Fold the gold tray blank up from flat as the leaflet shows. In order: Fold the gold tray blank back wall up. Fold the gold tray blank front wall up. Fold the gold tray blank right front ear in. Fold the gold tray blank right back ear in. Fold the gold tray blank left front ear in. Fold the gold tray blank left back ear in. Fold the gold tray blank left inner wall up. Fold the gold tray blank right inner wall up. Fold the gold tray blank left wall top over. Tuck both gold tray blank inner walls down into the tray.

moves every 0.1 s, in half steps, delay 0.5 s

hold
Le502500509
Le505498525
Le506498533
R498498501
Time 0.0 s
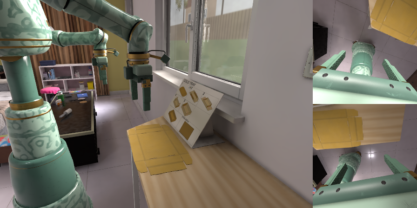C518 R487545391501600500540500408110e432459354 L429547488501600500540500408110e357486499

L498498501
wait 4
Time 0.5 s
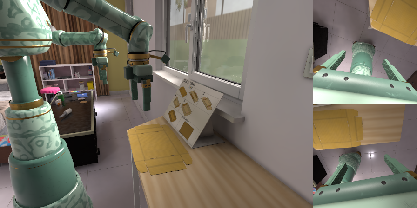C518 R487545391501600500540500408110e432459354 L429547488501600501540500408110e358485503

B502495496
B507484485
B513470472
B518459462
B520453457
B519454458
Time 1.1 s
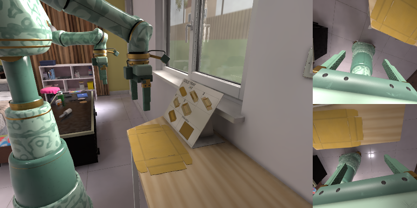C518 R487545391501600500540500408110e432459354 L429546488501600500540500408110e358485504

B515464467
B510477479
hold
hold
hold
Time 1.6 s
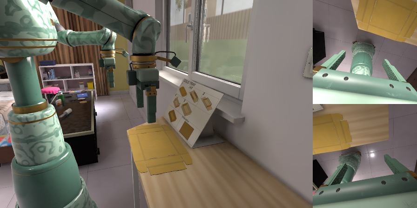C518 R494545365501600500530499405110e435459334 L446546467501600500530500405110e377485491

L500500500
hold
hold
hold
hold
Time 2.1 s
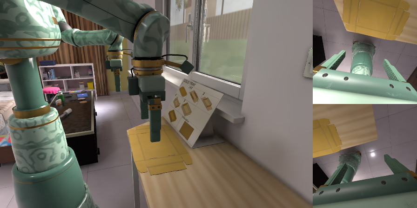C518 R496545348501600500523500403110e435459321 L455546453501600500524500403110e388485481

hold
hold
hold
R500498500 L500498500
Re499506493 Le497514497
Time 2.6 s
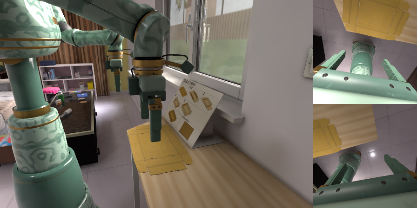C518 R496545348501600500524500403110e436459321 L455546453501600500524500403110e388485481

Re500512487 L498498501e496526495
Re499518483 Le497534493
Re499518483 Le497536490
Re499520483 Le497538487
R499498498e499520483 Le497538487
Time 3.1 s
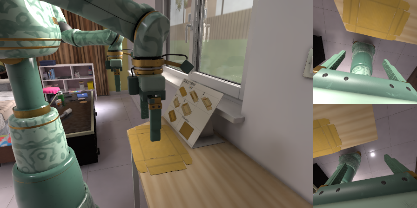C518 R496545348501600500524500403110e435459321 L455546453501600500524500403110e388485482

Re500520484 L500500500e500534487
R500500500e501516489 Le501528489
Re502512493 Le501520492
hold
hold
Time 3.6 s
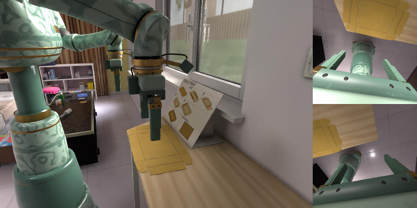C518 R496545348501600500524499403110e435464317 L455546454501600500524500403110e387494480

hold
hold
hold
R505480519500484500460 L514480517500516500460
R511458540500468500460 L526458535500532500460
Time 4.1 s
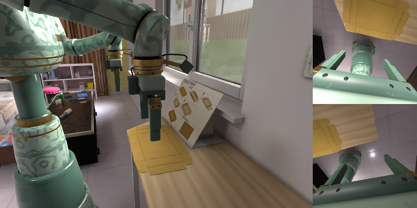C518 R496545348501600500524500403110e435467315 L455546454501600500524500403110e387500477

R517446553500460500460 L534446545500538500460
R518446555500460500460 L533444548500538500460
R518446555498460501460 L535442549500540500460
R518444555498460501471 L535442549500540500460
R518442555500462500500 L535442549501538502470
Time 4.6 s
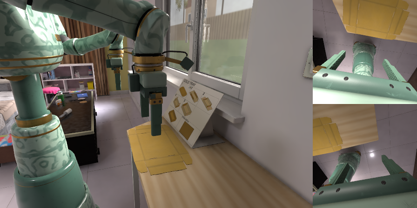C518 R497542351501600500531500405081e436467315 L457544456501600500517500401096e388500478

R517442556500462500500 L536440548501538502500
R518442557500460500500 L538440547500540500500e550474542
R518442555500460500500 L536442548500540500500e551462592
R518444555500462500500 L534442552500538500500e551450608
R517444556500462500500 L532442552500536500500e546442594
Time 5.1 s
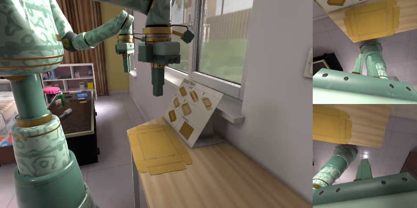C518 R502528365501600500563499422000e443465321 L466529468501600500481500402000e397496482

R517446553498462501500 L531444547500538500500e541442580
R517446550500460500500 L531446544498538501500e536440566
R516450549501460502500 L530448543498538501500e533440556
R514452546500462500500 L528450541500538500500e527444545
R512454544500462500500 L526454538500538500500e523448538
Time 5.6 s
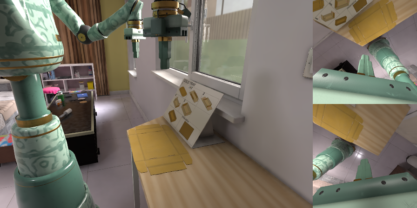C518 R507513379501600500586499449000e452461329 L476513481501600500448501415000e410488496

R513458541500462500500 L523456535500538500500e521448532
R513462536500462500500 L522458531499538498500e518450529
R511464532500460500500 L520462528499538498500e516454526
R510470528500460500500 L517468525500538500500e513456523
R506474523500464500500 L515474521500536500500e509462518
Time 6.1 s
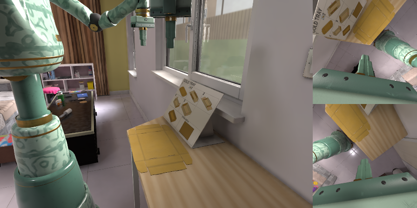C518 R511499392500600500598499482000e460456340 L484500492500600500421500438000e419472513

R503484513500478500500 L507484512500524500500e506476511
hold
hold
hold
hold
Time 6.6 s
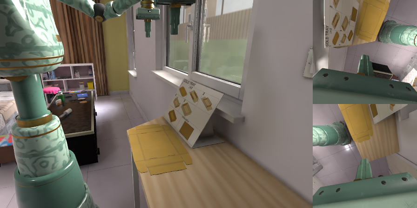C518 R514491401500600500598500518000e465452350 L489491500500600501405500469000e424459520

hold
R498504501 L500502500
R500510500e500506497 L500508500e499502508
R499516498e502510493 L500516500e499504514
R499522498e502514493 L498522501e499510514
R500526500e503520495 L500526500e499516511
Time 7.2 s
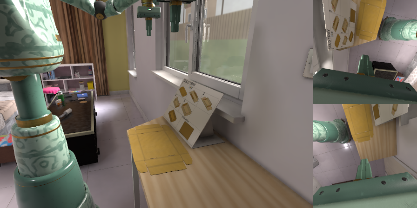C518 R515489402500600500597500524000e466451352 L490489500500600500403500476000e425456522

R500534500e502528496 L500534500e499524511
R498542501e502534496 L500542500e499532511
R498548501e502540496 L499548498e499538508
R497552500e501544494 L498552501e499542508
R499556498e501546494 L498556501e498544507
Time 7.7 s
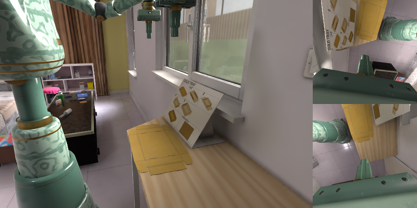C518 R515493402500600500597500524000e466453351 L490493501500600500403500476000e425457523

R499552498e500546497 L498552501e498542507
R500546500e503542497 L499546498e499538506
R500540500e503540497 L499540498e501536507
R499542498e502540496 L499542498e501538507
R499544498e502540496 L500542500e499540506
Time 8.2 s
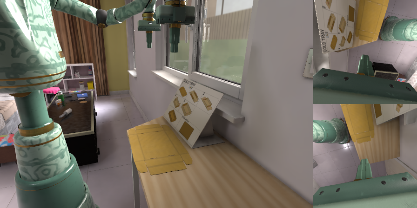C518 R514506402500600500597500524000e467462350 L490506501500600501403500476000e425466526

R498542501e503538497 L500540500e502538506
R498542501e503540497 L500542500e501538507
R498542501e505540496 L498542501e501540507
R499544498e505542496 L498544501e501542507
R499542498e505542496 L500542500e502540506
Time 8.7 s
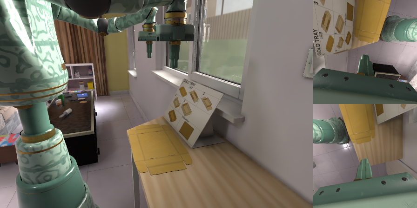C518 R515518402500600500597500524000e467473349 L490518501500600500403500476000e425476527

R499540498e505540496 L499540498e502538506
R500540500e505538496 L499540498e502538506
R500540500e505540496 L500542500e503538507
R500544500e505542496 L500544500e502540509
R500544500e505542496 L498544501e502542509
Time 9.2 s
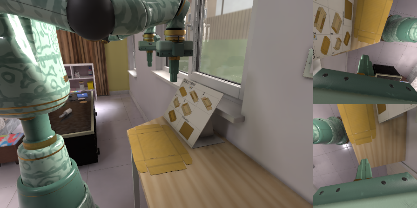C518 R515530402500600500597500524000e468484348 L490530501500600500403500476000e425487529

R498542501e505540496 L500540500e502540509
R497540500e506540495 L499540498e503538507
R499544498e506542495 L499544498e503540507
R499542498e506540495 L500542500e503540507
R500542500e507540497 L498540501e503538507
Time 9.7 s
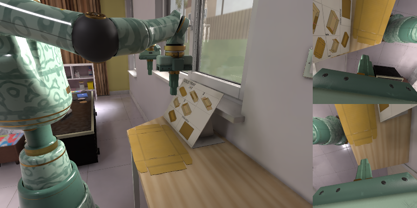C518 R515541402500600500597500524000e469495347 L490541501500600500403500476000e426497531

R498538501e507538497 L498538501e503536510
R498540501e507540497 L500542500e505538509
R499540498e509540495 L499542498e505540509
R499542498e508540494 L499542498e505540509
R499542498e509538495 L500540500e505538509
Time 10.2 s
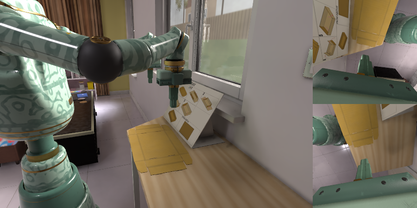C518 R515552402500600500597500524000e471505346 L490552501500600500403500476000e427508532

R500540500e509538495 L498538501e506536511
R500540500e509540495 L498542501e506538511
R500540500e509540495 L500542500e506538511
R499542498e509538495 L499540498e506538511
R497542500e511538494 L499540498e506538511
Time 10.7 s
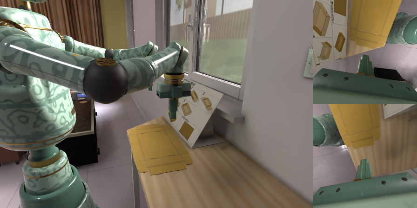C518 R515563402500600500597500524000e473516344 L490563501500600500403500476000e428518535

R497542500e511538494 L500542500e506538511
R498540501e511538494 L500540500e507536512
R500538500e511538494 L497538500e506536513
R499536498e511536494 L497538500e506534513
R499534498e512534493 L500534500e507532512
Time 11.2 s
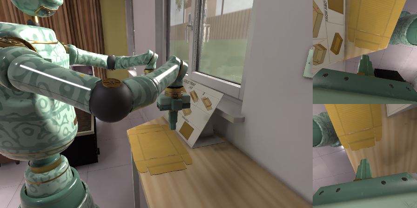C518 R515574402500600500597500524000e475526343 L490574501500600500403500476000e429528538

R499530498e513530494 L500528500e509530514
R499524498e511524494 L500522500e507522512
R497514500e507512497 L497514500e505510509
R497506500 L497508500e501502504
L497502500e500498503
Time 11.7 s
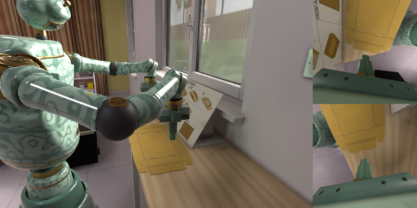C518 R515585402500600500597500524000e478536341 L490585501500600500403500476000e431537541

hold
hold
hold
hold
R498508501 L499508498
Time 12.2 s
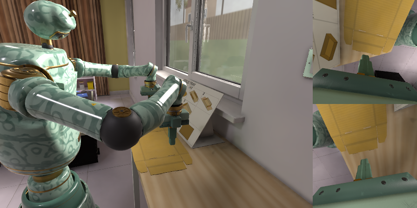C518 R515589402500600500597500524000e480541339 L490589501500600500403500476000e432542543

R500524500e507508497 L500524500e503506507
R500542500e513520494 L500542500e509518514
R502556499500500503500e515534493 L501556502e510530515
R502554499e513538494 L503554500e510534512
R499544498e512534493 L499544498e510532512
R496538498e514532491 L497536500e509530514
R497528500e514528491 L497526500e510524515
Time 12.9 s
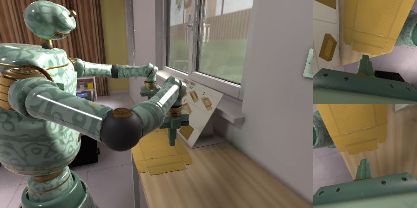C518 R515591403500600500597500524000e480542339 L490591501500600500403500476000e433542544

R497510500500500497500e509512492 Le506510511
hold
hold
hold
L500502500500500500500
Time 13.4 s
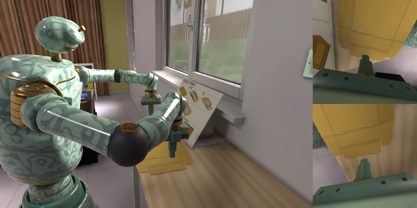C518 R515604402499600500597501524000e484551337 L490604501500600500403500476000e435550547

R504502502 L501502502
R523512507 L519514513
R550528514 L540530530
R566538518 L554538538
R569538519 L557540542
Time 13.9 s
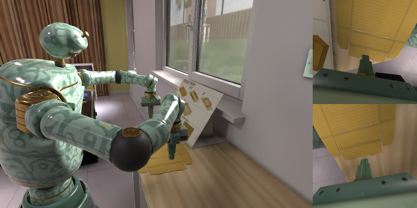C518 R514606402501600500597499524000e485552336 L490606501500600500403500476000e436551549

R562540516500500500500 L550540537
R555542514 L543544534500498497500
R536540509 L528540521
R515530503 L512530508500500497500
R500516500 L501516502
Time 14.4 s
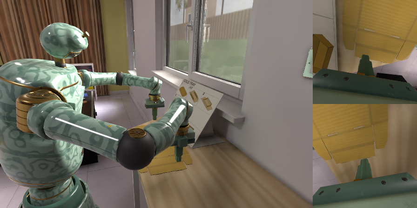C518 R523611405500600500597500524000e487555342 L497611506499600500403499476000e438555546

R499506498
hold
hold
R493506498 L497506500
R486506496 L494506499
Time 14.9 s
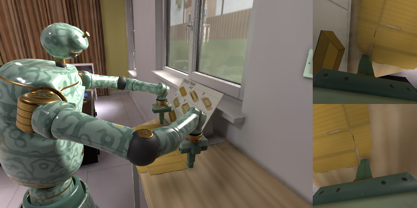C518 R535620408499600500597501524000e489561352 L507621512500600500403500476000e441561542

R472506491 L482506497
R463506489 L469506494
R462506487 L462506492
R467504491 L465504492
R479492494 L478492495
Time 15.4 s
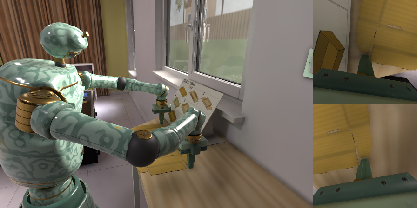C518 R535620408500600500597500524000e489561352 L507621512501600500403501476000e441561542

R486480499 L495480494
R466476515 L525474477
R433482529 L546480455
R411488536 L557486443
R408488539 L559486439
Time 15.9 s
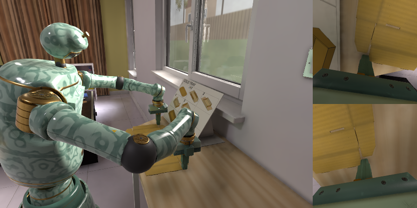C518 R528620406500600500597500524000e487561346 L501621511501600500403501476000e437561546

R407488544 L558488435500500497500
R409490550 L554490430
R416492558 L548492425
R426494565 L541496423500500497500
R440498575 L532500422
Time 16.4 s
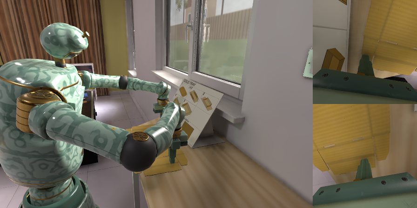C518 R513616412500600500597500524000e487559344 L510616502500600500403500476000e445559538

R452502580 L526502425
R466502582 L520502427500500497500
R475502577 L517504429
R480502570 L515504436500500497500
R482504561 L513502446
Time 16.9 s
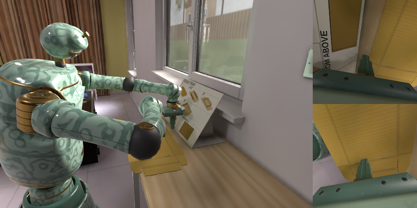C518 R493614427500600500597500524000e490557353 L522615483501600500403501476000e457557519

R489502537 L506500469500500497500
hold
hold
hold
hold
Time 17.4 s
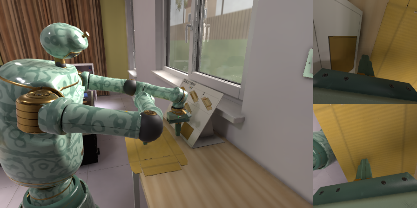C518 R485615447499600500597501524000e493557374 L527616465502600500403502476000e463557501

hold
R503512503 L501512494
R505524506 L501526492
R504528505 L501530494500502500500
R501524502 L500524500
R499514498
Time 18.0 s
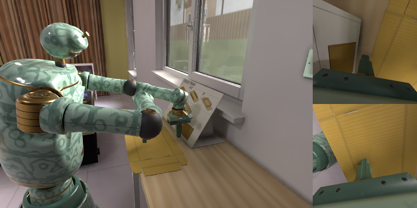C518 R484615450499600500597501524000e492557378 L528616462503600500403503476000e463557497

L499508498
hold
hold
L490506498
L483504495
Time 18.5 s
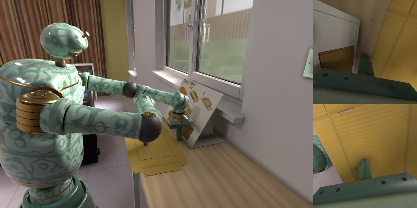C518 R485620451499600500597501524000e491560379 L528621461503600500403503477000e463560495

L481504495
L485502497
L490496498500500503500
L493488498498500504500
L490480498499500506500
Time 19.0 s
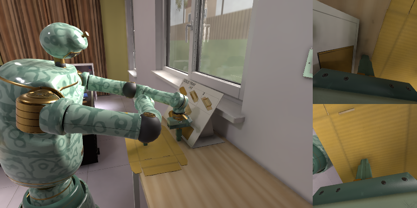C518 R485620451500600500597500524000e491560379 L528621461503600501403504477000e463560495

L487478497499500506500e504482505
L486476496e502482509
L485474494
L482476494
L478480492
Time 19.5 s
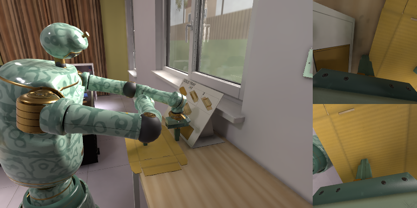C518 R485620451499600500597500524000e491560379 L525620461502600500403502476000e463560498

L475484492
L470488491498500504500
L466498489494500512500
L463508489494500521500
L463514489491502528500
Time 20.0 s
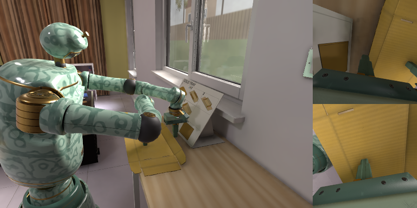C518 R485620451499600500597501524000e491560379 L522614460501600501403501476000e463557501

L466512489493502529500
L468516492493500529500
L471518493493500529500
L481516495495500519500
L493508498499500506500
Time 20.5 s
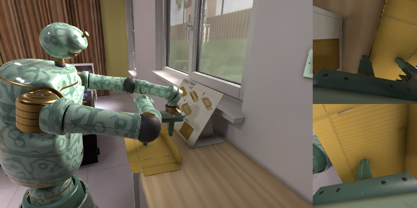C518 R485620451499600500597501524000e491560379 L515612458493600498403492476000e462555504

L507494502504500492500
L521482506506500482500
L529474507507500474500
R500508500 L529472507506500469500
R499500498 L513468507506500472500
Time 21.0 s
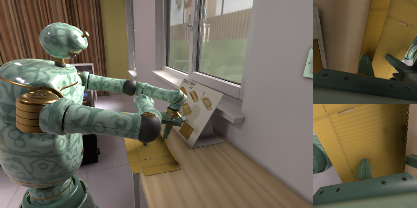C518 R485620451499600500597501524000e491560379 L509615457472596493407471477000e463557499

R492492496 L493468503507500477500
R460480489e502490496 L466486499504500486500
R427472480e503484495 L448514496
R406482476e503486500 L445536498
R403496473e501492507 L450548499
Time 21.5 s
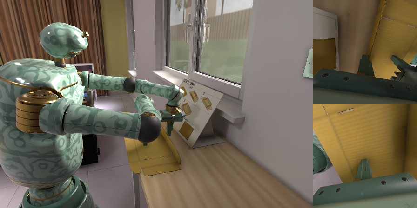C518 R485620451499600500597501524000e491560379 L515610458492600498403491476000e463555503

R417506477e499500511 L463550499
R438510484e497504513 L474548500
R461514490e496508508 L487538500
R481512495e497512505 L496528501
R493510498 L500514500
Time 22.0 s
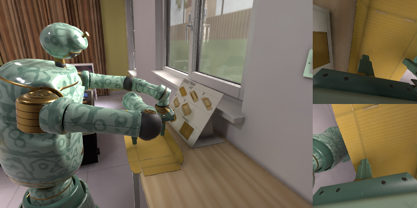C518 R470616447500600500597500524000e492558378 L505612458501600500403501476000e460555514

R499508498
hold
R500502500
hold
hold
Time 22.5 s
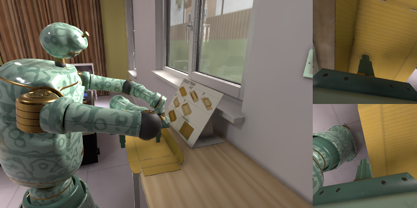C518 R458619444500600500597500524000e492559380 L500621458500600500403500476000e458561516

R506506501500500503500
R510512502498498504500
R513510503498498504500 L500510500
R511502504
R507490502500500497500
R507480502502502493500
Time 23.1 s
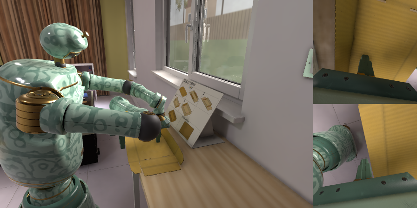C518 R458620444499600500597501524000e491560380 L500621458500600500403500476000e458561516

R508476504
R510476502
R514476504
R517474505
R519476505
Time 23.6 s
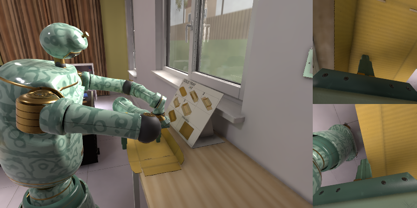C518 R460620445498600499597502525000e491561380 L500621458500600500403500476000e458561516

R521478506
R523482507 L497510500
R530486509
R534494511504500489500
R537502511506500479500
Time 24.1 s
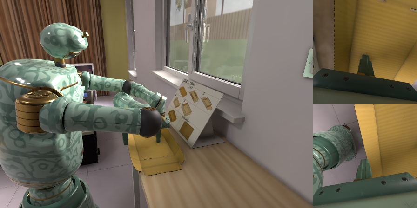C518 R462615445499600500597501524000e492556380 L500620458500600500403500476000e458561516

R536510509507500474500
R533510509507500471500
R530514509507498471500e498514504
R526518507507498474500
R519516505505500483500
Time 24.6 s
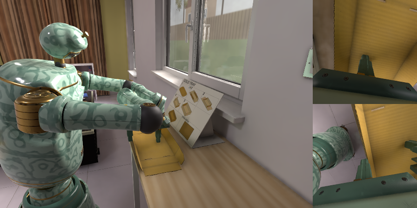C518 R468611447503600501597497524000e493552379 L501621458501600500403501476000e458561516

hold
R493496498498500510500
R477484493495502522500
R467482491493510529500
R462488485494518531500
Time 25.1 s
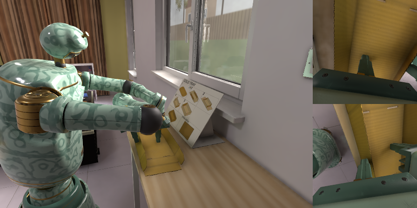C518 R476614449526596507593473524000e493554380 L500621458501600500403501476000e458561516

R462500466497528528500
R471510441496534521500
R489512416497538513500
R505506398499540506500e496500393
R517502388500540503500e486498378
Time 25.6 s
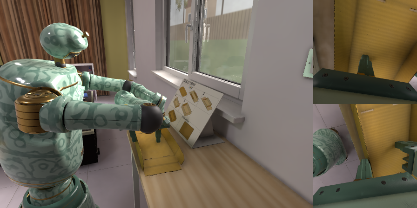C518 R471612448512599503597487521000e493553380 L500621458501600500403500476000e458561516

R524502390498540501500e476494375
R530502401498540501500e469492386
R537502416498540501500e465492402
R551500448497542500500
R562500481497542500500
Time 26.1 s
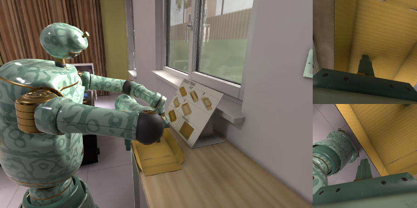C518 R468614428500600501599500489000e493552364 L500621458500600500403500476000e458561516

R560500513499540498500
R552500530499540498500
R536500545499540498500
R522500552500540500500
R506500555502540499500
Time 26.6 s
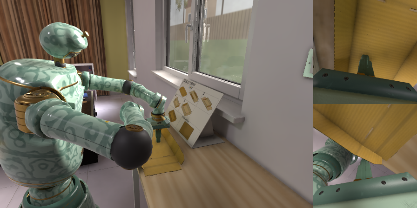C518 R478614408499600501589501454000e485551337 L500621458501600500403501476000e458561516

R498498545502540499500
R517490505499540498500
R545480464500540500500
R578470460502540499500
R600464481502538499500
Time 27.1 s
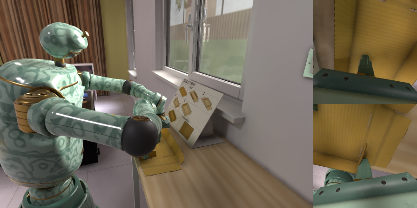C518 R488614417499600500566501425000e489549345 L500621458500600500403500476000e458561516

R610470506499528498500
R612480520499516498500
R611492526500504497500
R607502527502500496500
R589518524
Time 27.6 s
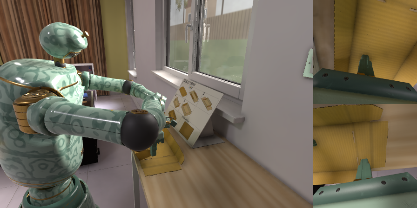C518 R499610415500600501535501406000e489544344 L500621458501600500403501476000e458561516

R565530517
R529536507
R495536497
R460526489
R438512484
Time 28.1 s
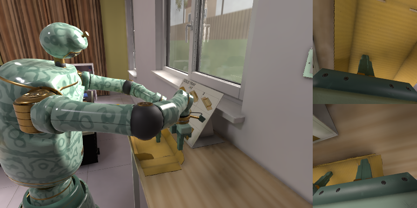C518 R527606420501600501524501403000e492543355 L500621458500600500403500476000e458561516

R433502490498500501500
R440500502
R447502520
R455502534500500503500
R467500545
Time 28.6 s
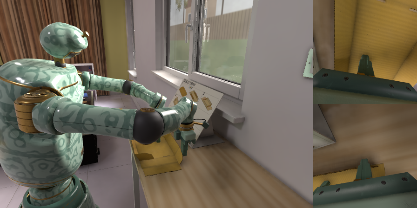C518 R528614420502600501524501403000e492549358 L500621458500600500403500476000e458561516

R478498543
R474490503
R463482463
R448478465
R444482494
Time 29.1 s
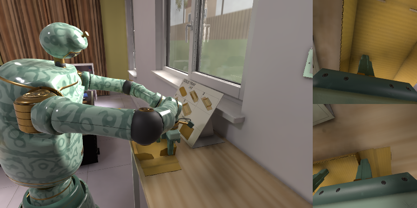C518 R514614424501600501524500403000e492547355 L500621458500600500403500476000e458561516

R461488509
R485496504
hold
hold
hold
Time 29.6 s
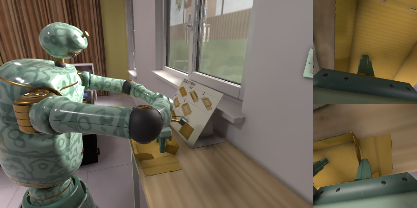C518 R504611423501600501524501403000e491545353 L500621458500600500403500476000e458561516

hold
R494504521500500500540 L497496500
R487508541 L492482506500496500500
R483518552 L470462532500482500500
R483526555 L443452554500470500500
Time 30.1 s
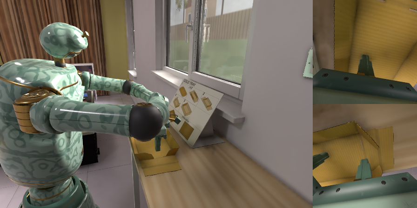C518 R501610424500600501524501403000e492543353 L500621458500600500403500476000e458561516

R487526544 L436458552500470500500
R491522530 L442468534500476500500
R494522521 L446474523500478503500
R494522518 L442476521500478503500
R496522514 L424476523501472502500
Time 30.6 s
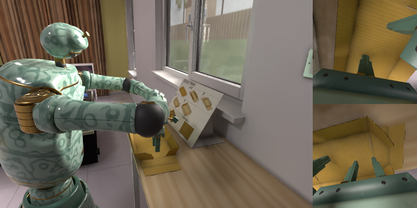C518 R499613432500600500524500403040e493544360 L496616462501600500405501468000e457558520

R497520505 L401480524501464502500
R497514500 L386492525501460502500
L387506529500458503500
L408522539500460503500
L431534548500460503500
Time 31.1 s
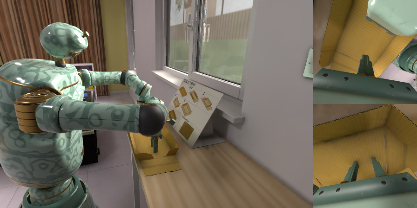C518 R497619440500600500524500403040e493548368 L481608471501600500415501448000e449550535

L467536548501460502500
L503530539500460500500
L538518531500458500500
L557508523500458500500
L564500510500460500500
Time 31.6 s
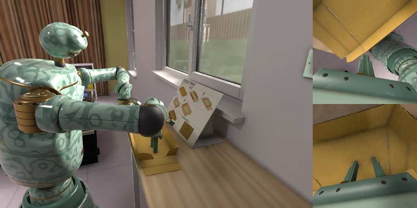C518 R497620440501600501524501403040e493549369 L455609479501600500438501421000e438545547

L562500497500460500500
L555500479500460500500
L545500466500460500500
L532498456500460500500
L521496460500462500500
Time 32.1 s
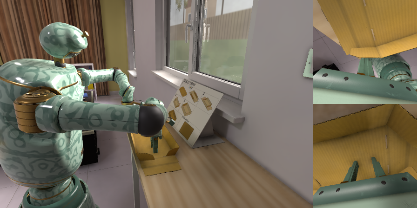C518 R497620440501600501524501403040e493549369 L460615487501600500472500404000e431548553

L517490502499466498500
L521480555499472498500
L548470575499484498500
L577464564
L599470549502500499500
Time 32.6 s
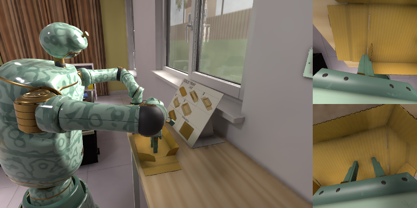C518 R497620440501600501524500403040e493549369 L472615480500600500508500400000e441546545

L605480538502500496500
L609490533
L606502530502500496500
L589518524
L564530515
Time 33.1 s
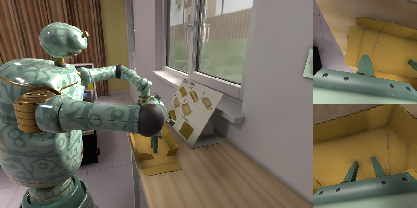C518 R497620440501600501524501403040e493549369 L485608492500600500524500403000e438542547

L529536507
L494536499
L461526493
L439512485500502500500
L438502478
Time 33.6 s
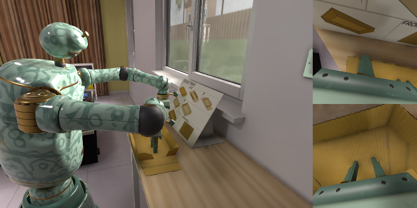C518 R497620440501600501524501403040e493549369 L511608500502600500525500403000e447544538

L448502468500500503500
L465502456
L477502446498500504500
L493502444
L501498453500500503500
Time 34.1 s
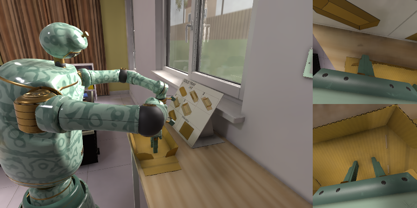C518 R497620440501600501524501403040e493549369 L504614498503600501524500403000e446548539

L479490496
L448484544
L431492574
L429504581
L440516582
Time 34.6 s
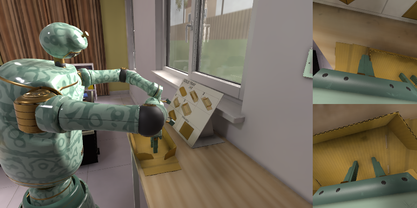C518 R497620440501600501524501403040e493549369 L497615486501600500524500403000e447547538

L452522580
L468524565503500503500
L483522542505500503500
L494520521
L499520511
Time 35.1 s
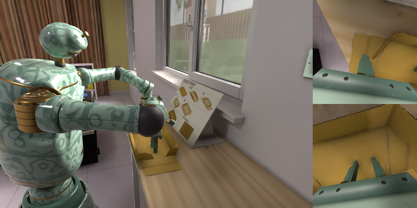C518 R497620440501600501524501403040e493549369 L483613499501600500524500403000e436545549

L499518506
L501518502
L500512500
hold
hold
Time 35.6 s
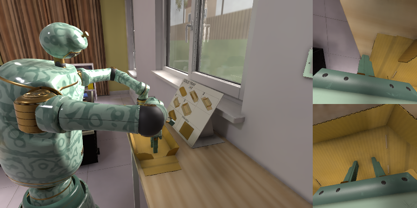C518 R497620440501600501524501403040e493549369 L478619511500600502524502403000e425548556

R499512498 L504506492
R499510498 L507504484
L508504478500502500500
L506502482
L503490487496500498500
L502480493
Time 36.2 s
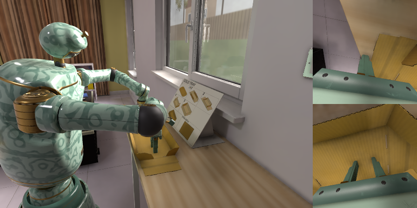C518 R497620440501600501524501403040e493549369 L478621512500600502524502403000e425549557

L502492499
L499514506500500500500
L501518502503500500500
R499510498 L502506493500500500500
L503490487490500498500
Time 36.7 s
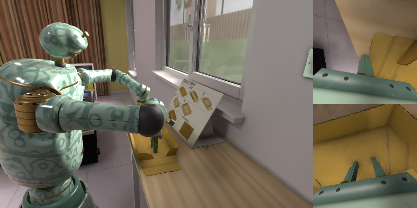C518 R497620440501600501524500403040e493549369 L478620509500600503524503403000e427549555

L504474489481500495500
L505460483478500495500
L506456479481500495500
L507458474486500496500
L508464468489500496500
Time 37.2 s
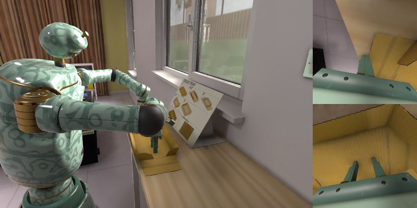C518 R497620440501600501524501403040e493549369 L478621509500600503524503403000e427549555

L508478465489500496500
L508490465490500498500
L508498465489500499500
L509500464490500498500
L512490454
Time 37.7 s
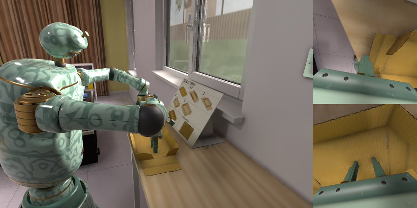C518 R497620440501600501524501403040e493549369 L479612506503599488524488404000e423547558

L514478445503502500500
L516476441510502502500
L515482442514500504500
L514492450517500505500
L510496458519500505500
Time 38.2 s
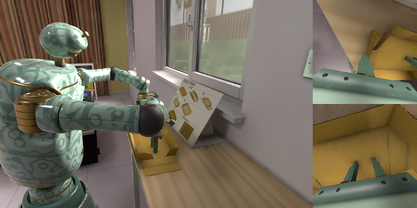C518 R497620440501600501524501403040e493549369 L481609497505598480524479405000e425547556

L508486465515500503500
L509474464510500502500
L512474457510500502500
R499508498 L514486450510500502500
R499498496 L512508454
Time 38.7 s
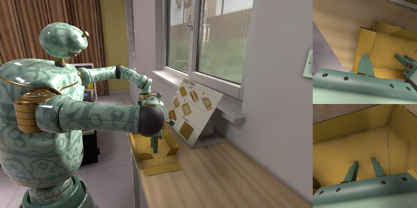C518 R497620440501600501524501403040e493549369 L485605483503599488523488404000e439542546

R501484489 L508530462
R511462460e499482454 L504554473
R519448425e494474423 L503570482
R525458400 L501574492
R526474392 L500566497
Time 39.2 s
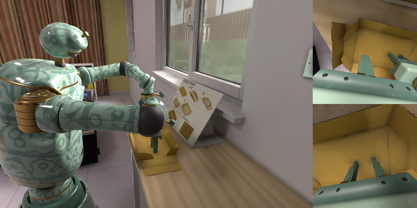C518 R497620440500600501524501403040e493549369 L487600472500600500524500403000e450535534

R527492391 L498550501
R529506389 L498532501
R526520392 L500514500
R526530399498500501500
R520530420493500501500
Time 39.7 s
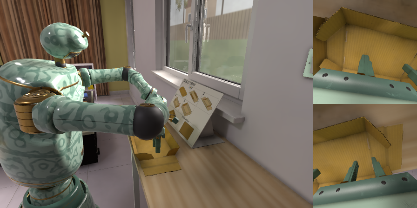C518 R500612426501600501524501403040e492545355 L489614466500600500524501403000e455544527

R516526441492500499500
R509522470493500498500
R504520486
R502518496
R502518499
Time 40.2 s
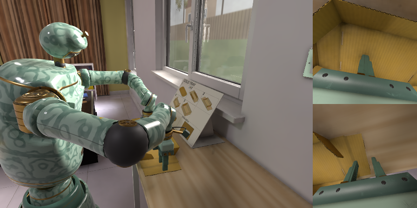C518 R507614398500600501525501403040e483547331 L489621466500600500524500403000e454548527

hold
R500510500 L499512498
R500510500498500501500
hold
hold
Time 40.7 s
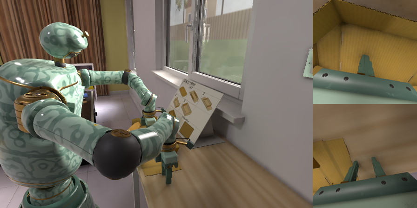C518 R509620390501600497524496403040e480549327 L489621466500600500524500403000e455548527

R501506507 L499510498
R500504516
R501504520
R499502518
R500490513504502502500
R499482508508502501500
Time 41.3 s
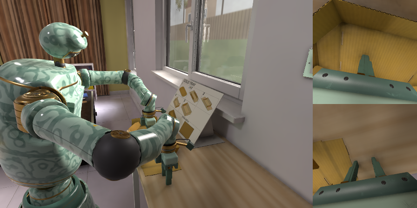C518 R509620390501600497524497403039e480549327 L489621466501600500524500403000e455548527

R501494502503500500500
R502512496496500498500
R500516500
R498504507500500500500
R498492510511500504500
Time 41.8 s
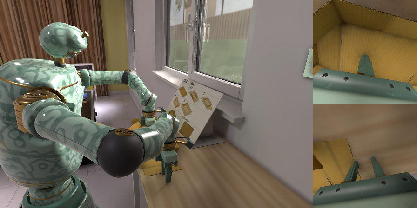C518 R509620392500600497524497403039e481549329 L489621466501600501524500403000e455548527

R496478511523500507500
R495464517525500505500
R494460521519500505500
R493462526514500504500
R492466532511500504500
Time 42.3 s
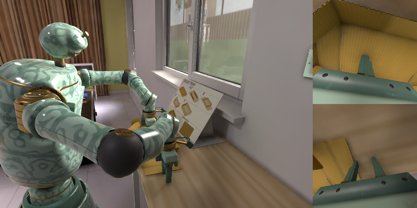C518 R509620392501600497524496403039e481549329 L489621466501600500524500403000e455548527

R491480533511500504500
R492492535510500502500
R492500535510500502500
R490500539510500502500
R488490543
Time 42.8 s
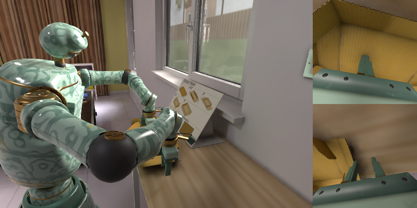C518 R508612395497599513524513404039e478548325 L489621466501600501524500403000e455548527

R487478551499500498500
R485476558489500496500
R485482561483500495500
R485494561483500495500
R487500554485500497500
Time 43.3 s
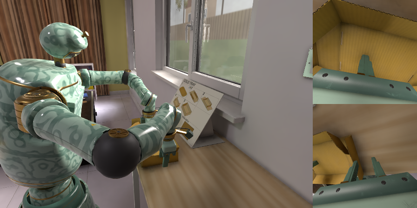C518 R506610404494598521524522405040e480548327 L489621466501600500524500403000e455548527

R498498510497500500500
R511494460510500502500
R519498428519500505500
R520508422522500505500
R519518425521500506500
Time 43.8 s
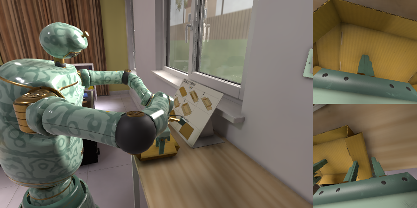C518 R502605419497599512524513404040e488544342 L489621466501600500524500403000e455548527

R517524432517500505500
R512518457
hold
hold
hold
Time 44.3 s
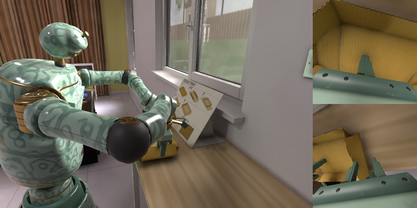C518 R505605411495598520524521405040e483546332 L489621466501600500524500403000e455548527

L500494503500500500540
L500474510
L497438525
L488410543
L482410566
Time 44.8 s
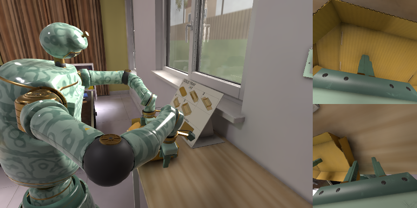C518 R507608401493596527523528407040e477549323 L489621466501600500524500403000e455548527

L478424584
L476446597498500501500
L473464607496500501500
L470488609486500499500
L471508604478500495500
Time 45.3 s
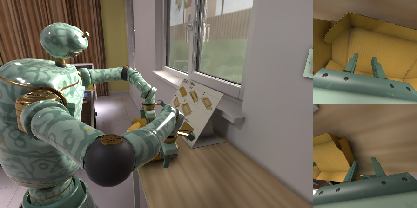C518 R507608401493596527523528407040e477549323 L488610471501600500524500403040e452541532

L475536587475500495500
R498500501 L484558562478500495500
R498510504 L495570525482500497500
R496518511 L502568493486500496500
R495522519503500500500 L508554468489500496500
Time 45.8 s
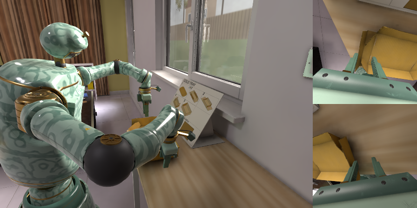C518 R507608401493596527523528407040e477549323 L483597496502600495524495403040e433536551

R493516526506500501500 L509532457490500498500
R493504526 L509504460493500498500
R492492525504500502500 L508482468493500498500
R491488528 L508476468
R491488530 L508478465500500500500
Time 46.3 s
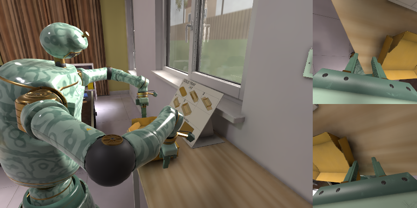C518 R507610403493596527523528407040e477550324 L480612508506597476523475406040e417548561

R491488530496500498500 L508482462506500501500
R493492529493500498500 L508486462507500502500
R494496518 L504492476
R498500507
hold
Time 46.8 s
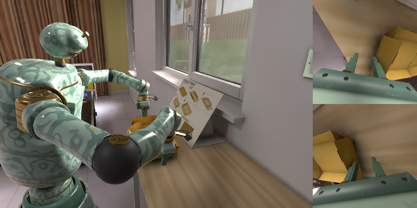C518 R505611409492595530523531408040e480551327 L482613499507595470522469408040e421550559

hold
R496496508496500498500 L500496500
R494490515490500498500 L500492500
R493488526483500495500 L499490498502500499500
R493490529481500495500 L499488496504500499500
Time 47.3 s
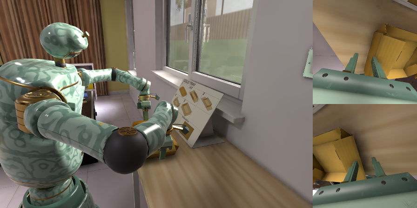C518 R504609415493596528523528407040e483550332 L483610492506596473523473407040e427548555

R494502521485500494500 L501486492506500501500
R497514505492500496500 L502488490504500502500
R501524494 L503490487504500502500
R501526492 L503492487504500502500
R501522492 L504494492
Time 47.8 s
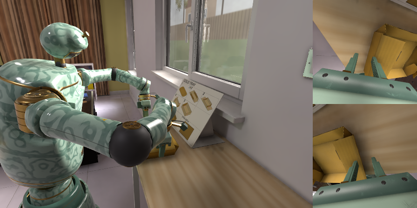C518 R503607418494597522523522405040e486548337 L483609492507596474523473406040e427547555

R501520494
R500518497496500501500
L500500500
hold
hold
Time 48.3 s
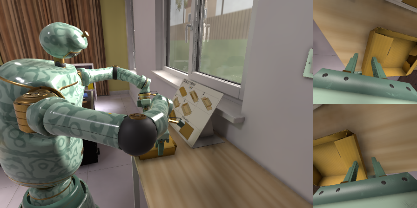C518 R502609420497599515524516404040e488547342 L484606490506597478523477405040e431545553

L502496490503500500500
L505494483
L507498477503500500500
L507508477
L506518479
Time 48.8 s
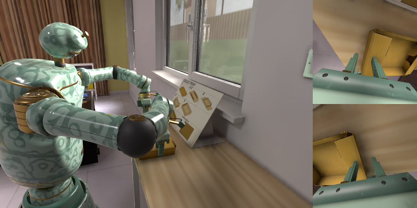C518 R503609420496599516524516404040e488547342 L484606489506597478523477405040e431545553

L504524486
R499514498 L503524495
R499512498 L500522500
R498502501501500502500 L501514502
R497490505504500502500
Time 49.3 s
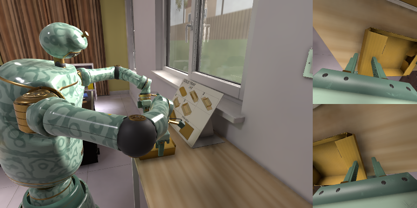C518 R503609420496599516524516404040e488547342 L485606485505598480523479405040e435544550

R494484515507500502500
R493486523507500502500
R494494518506500501500
R498498507503500500500
hold
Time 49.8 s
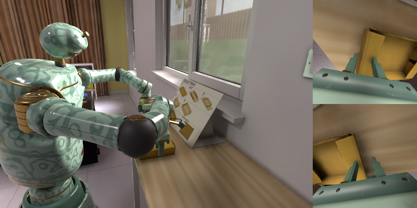C518 R503609420496599517524517404040e488547341 L485611483505598480523479405040e436547549

hold
R494504512 L498502501
R493510523
R495518519
R498522507 L498502501501500502500
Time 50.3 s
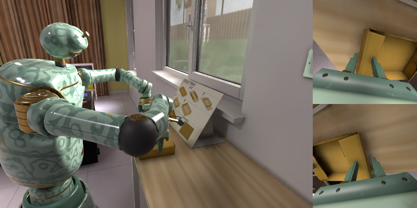C518 R502607424495598521524521405040e488547342 L485611483505598480523479405040e436547549

R499522498494500499500 L498508501507500502500
R500522497487500497500 L498516501513500503500
R500522497482500494500 L498520501518500503500
R501522494479500494500 L498522504521502506500
R501522494478500495500 L498522504521502506500
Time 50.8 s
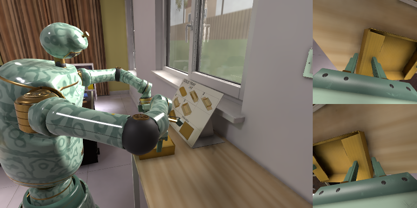C518 R501609427495598521524521405040e489548345 L485611484505598480523479405040e436547549

R501520494481500495500 L498520504519500505500
R499512496487500497500 L498512504
R500504497 L500506503506500501500
hold
L500500500
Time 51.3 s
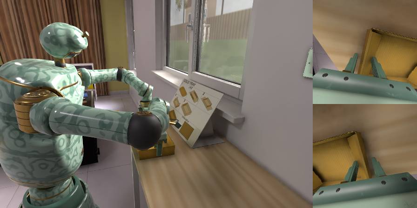C518 R501615426498600508524508403040e491548351 L485615484502600493523493403040e440546545

R500500500500500500460 L500500500500500500460
hold
hold
hold
hold
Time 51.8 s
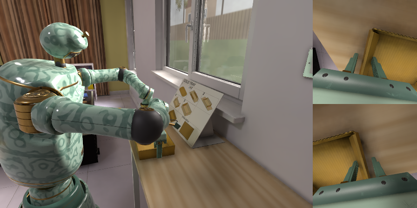C518 R501617426500600501524501403040e492547355 L485617485500600500524500403040e444546542

hold
R498508501500500500497 L499506498502500499497
R498514501500500500508 L499514498500500500508
R498522501 L499520498
R498528501500500500508 L499524498
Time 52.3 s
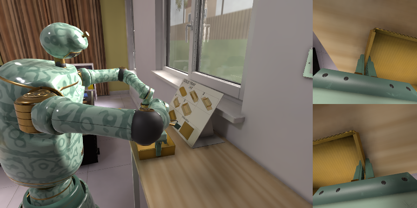C518 R501617426500600501524501403006e492547355 L485618485500600500524500403006e444546542

L499524498500502500508
R498512501 L499516498
hold
hold
hold
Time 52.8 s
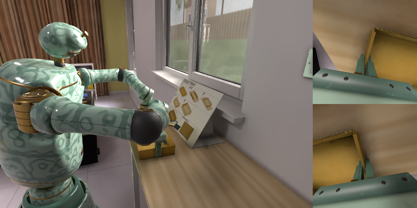C518 R501618426500600500524500403007e492548355 L485619485500600501524500403007e444546542

hold
hold
hold
R498502501501500502523 L499502498498500501524
R498496501 L499496498
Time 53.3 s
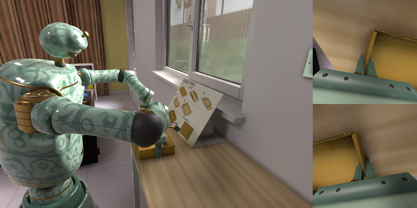C518 R501620426500600500524500403007e492549356 L485621485501600501524501403007e444547541

R498486501 L499486498
R500474500 L499474498
R499456498 L499454498
R499440498 L499438498
R495420494 L494420502
R490408488 L484410505
R478416476 L468416511
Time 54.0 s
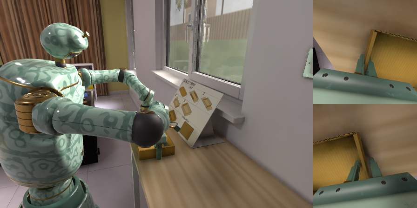C518 R501619426500600501524501403030e492549355 L485620485500600500524500403007e444547542

R469432468 L457432514
R477462475 L468462511
R491486489 L488486504
hold
R500500500497500500500 L500500500
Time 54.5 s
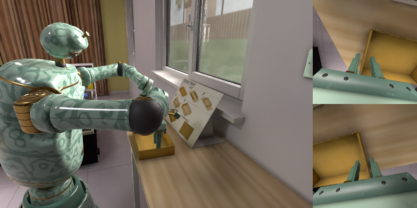C518 R500602424500600501524501403030e491538353 L484603485500600500524500403031e442536543

hold
hold
hold
hold
hold
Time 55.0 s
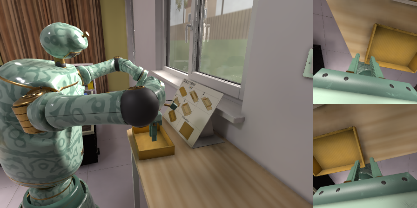C518 R496593420500600501524501403030e489531348 L478594488500600500524500403031e437530547

hold
hold
hold
hold
hold
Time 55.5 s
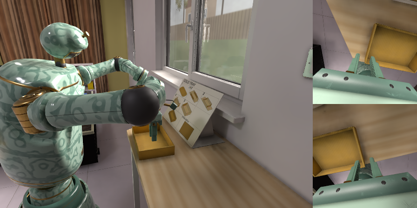C518 R496593420500600500524500403030e489531348 L478594487500600500524500403031e437530546

hold
hold
hold
hold
hold
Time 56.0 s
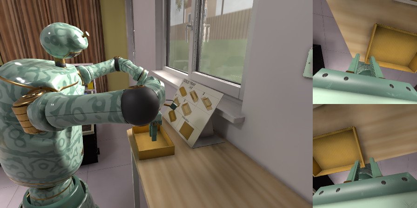C518 R496593420500600500524500403030e489531348 L478594487500600500524500403031e437530546

done
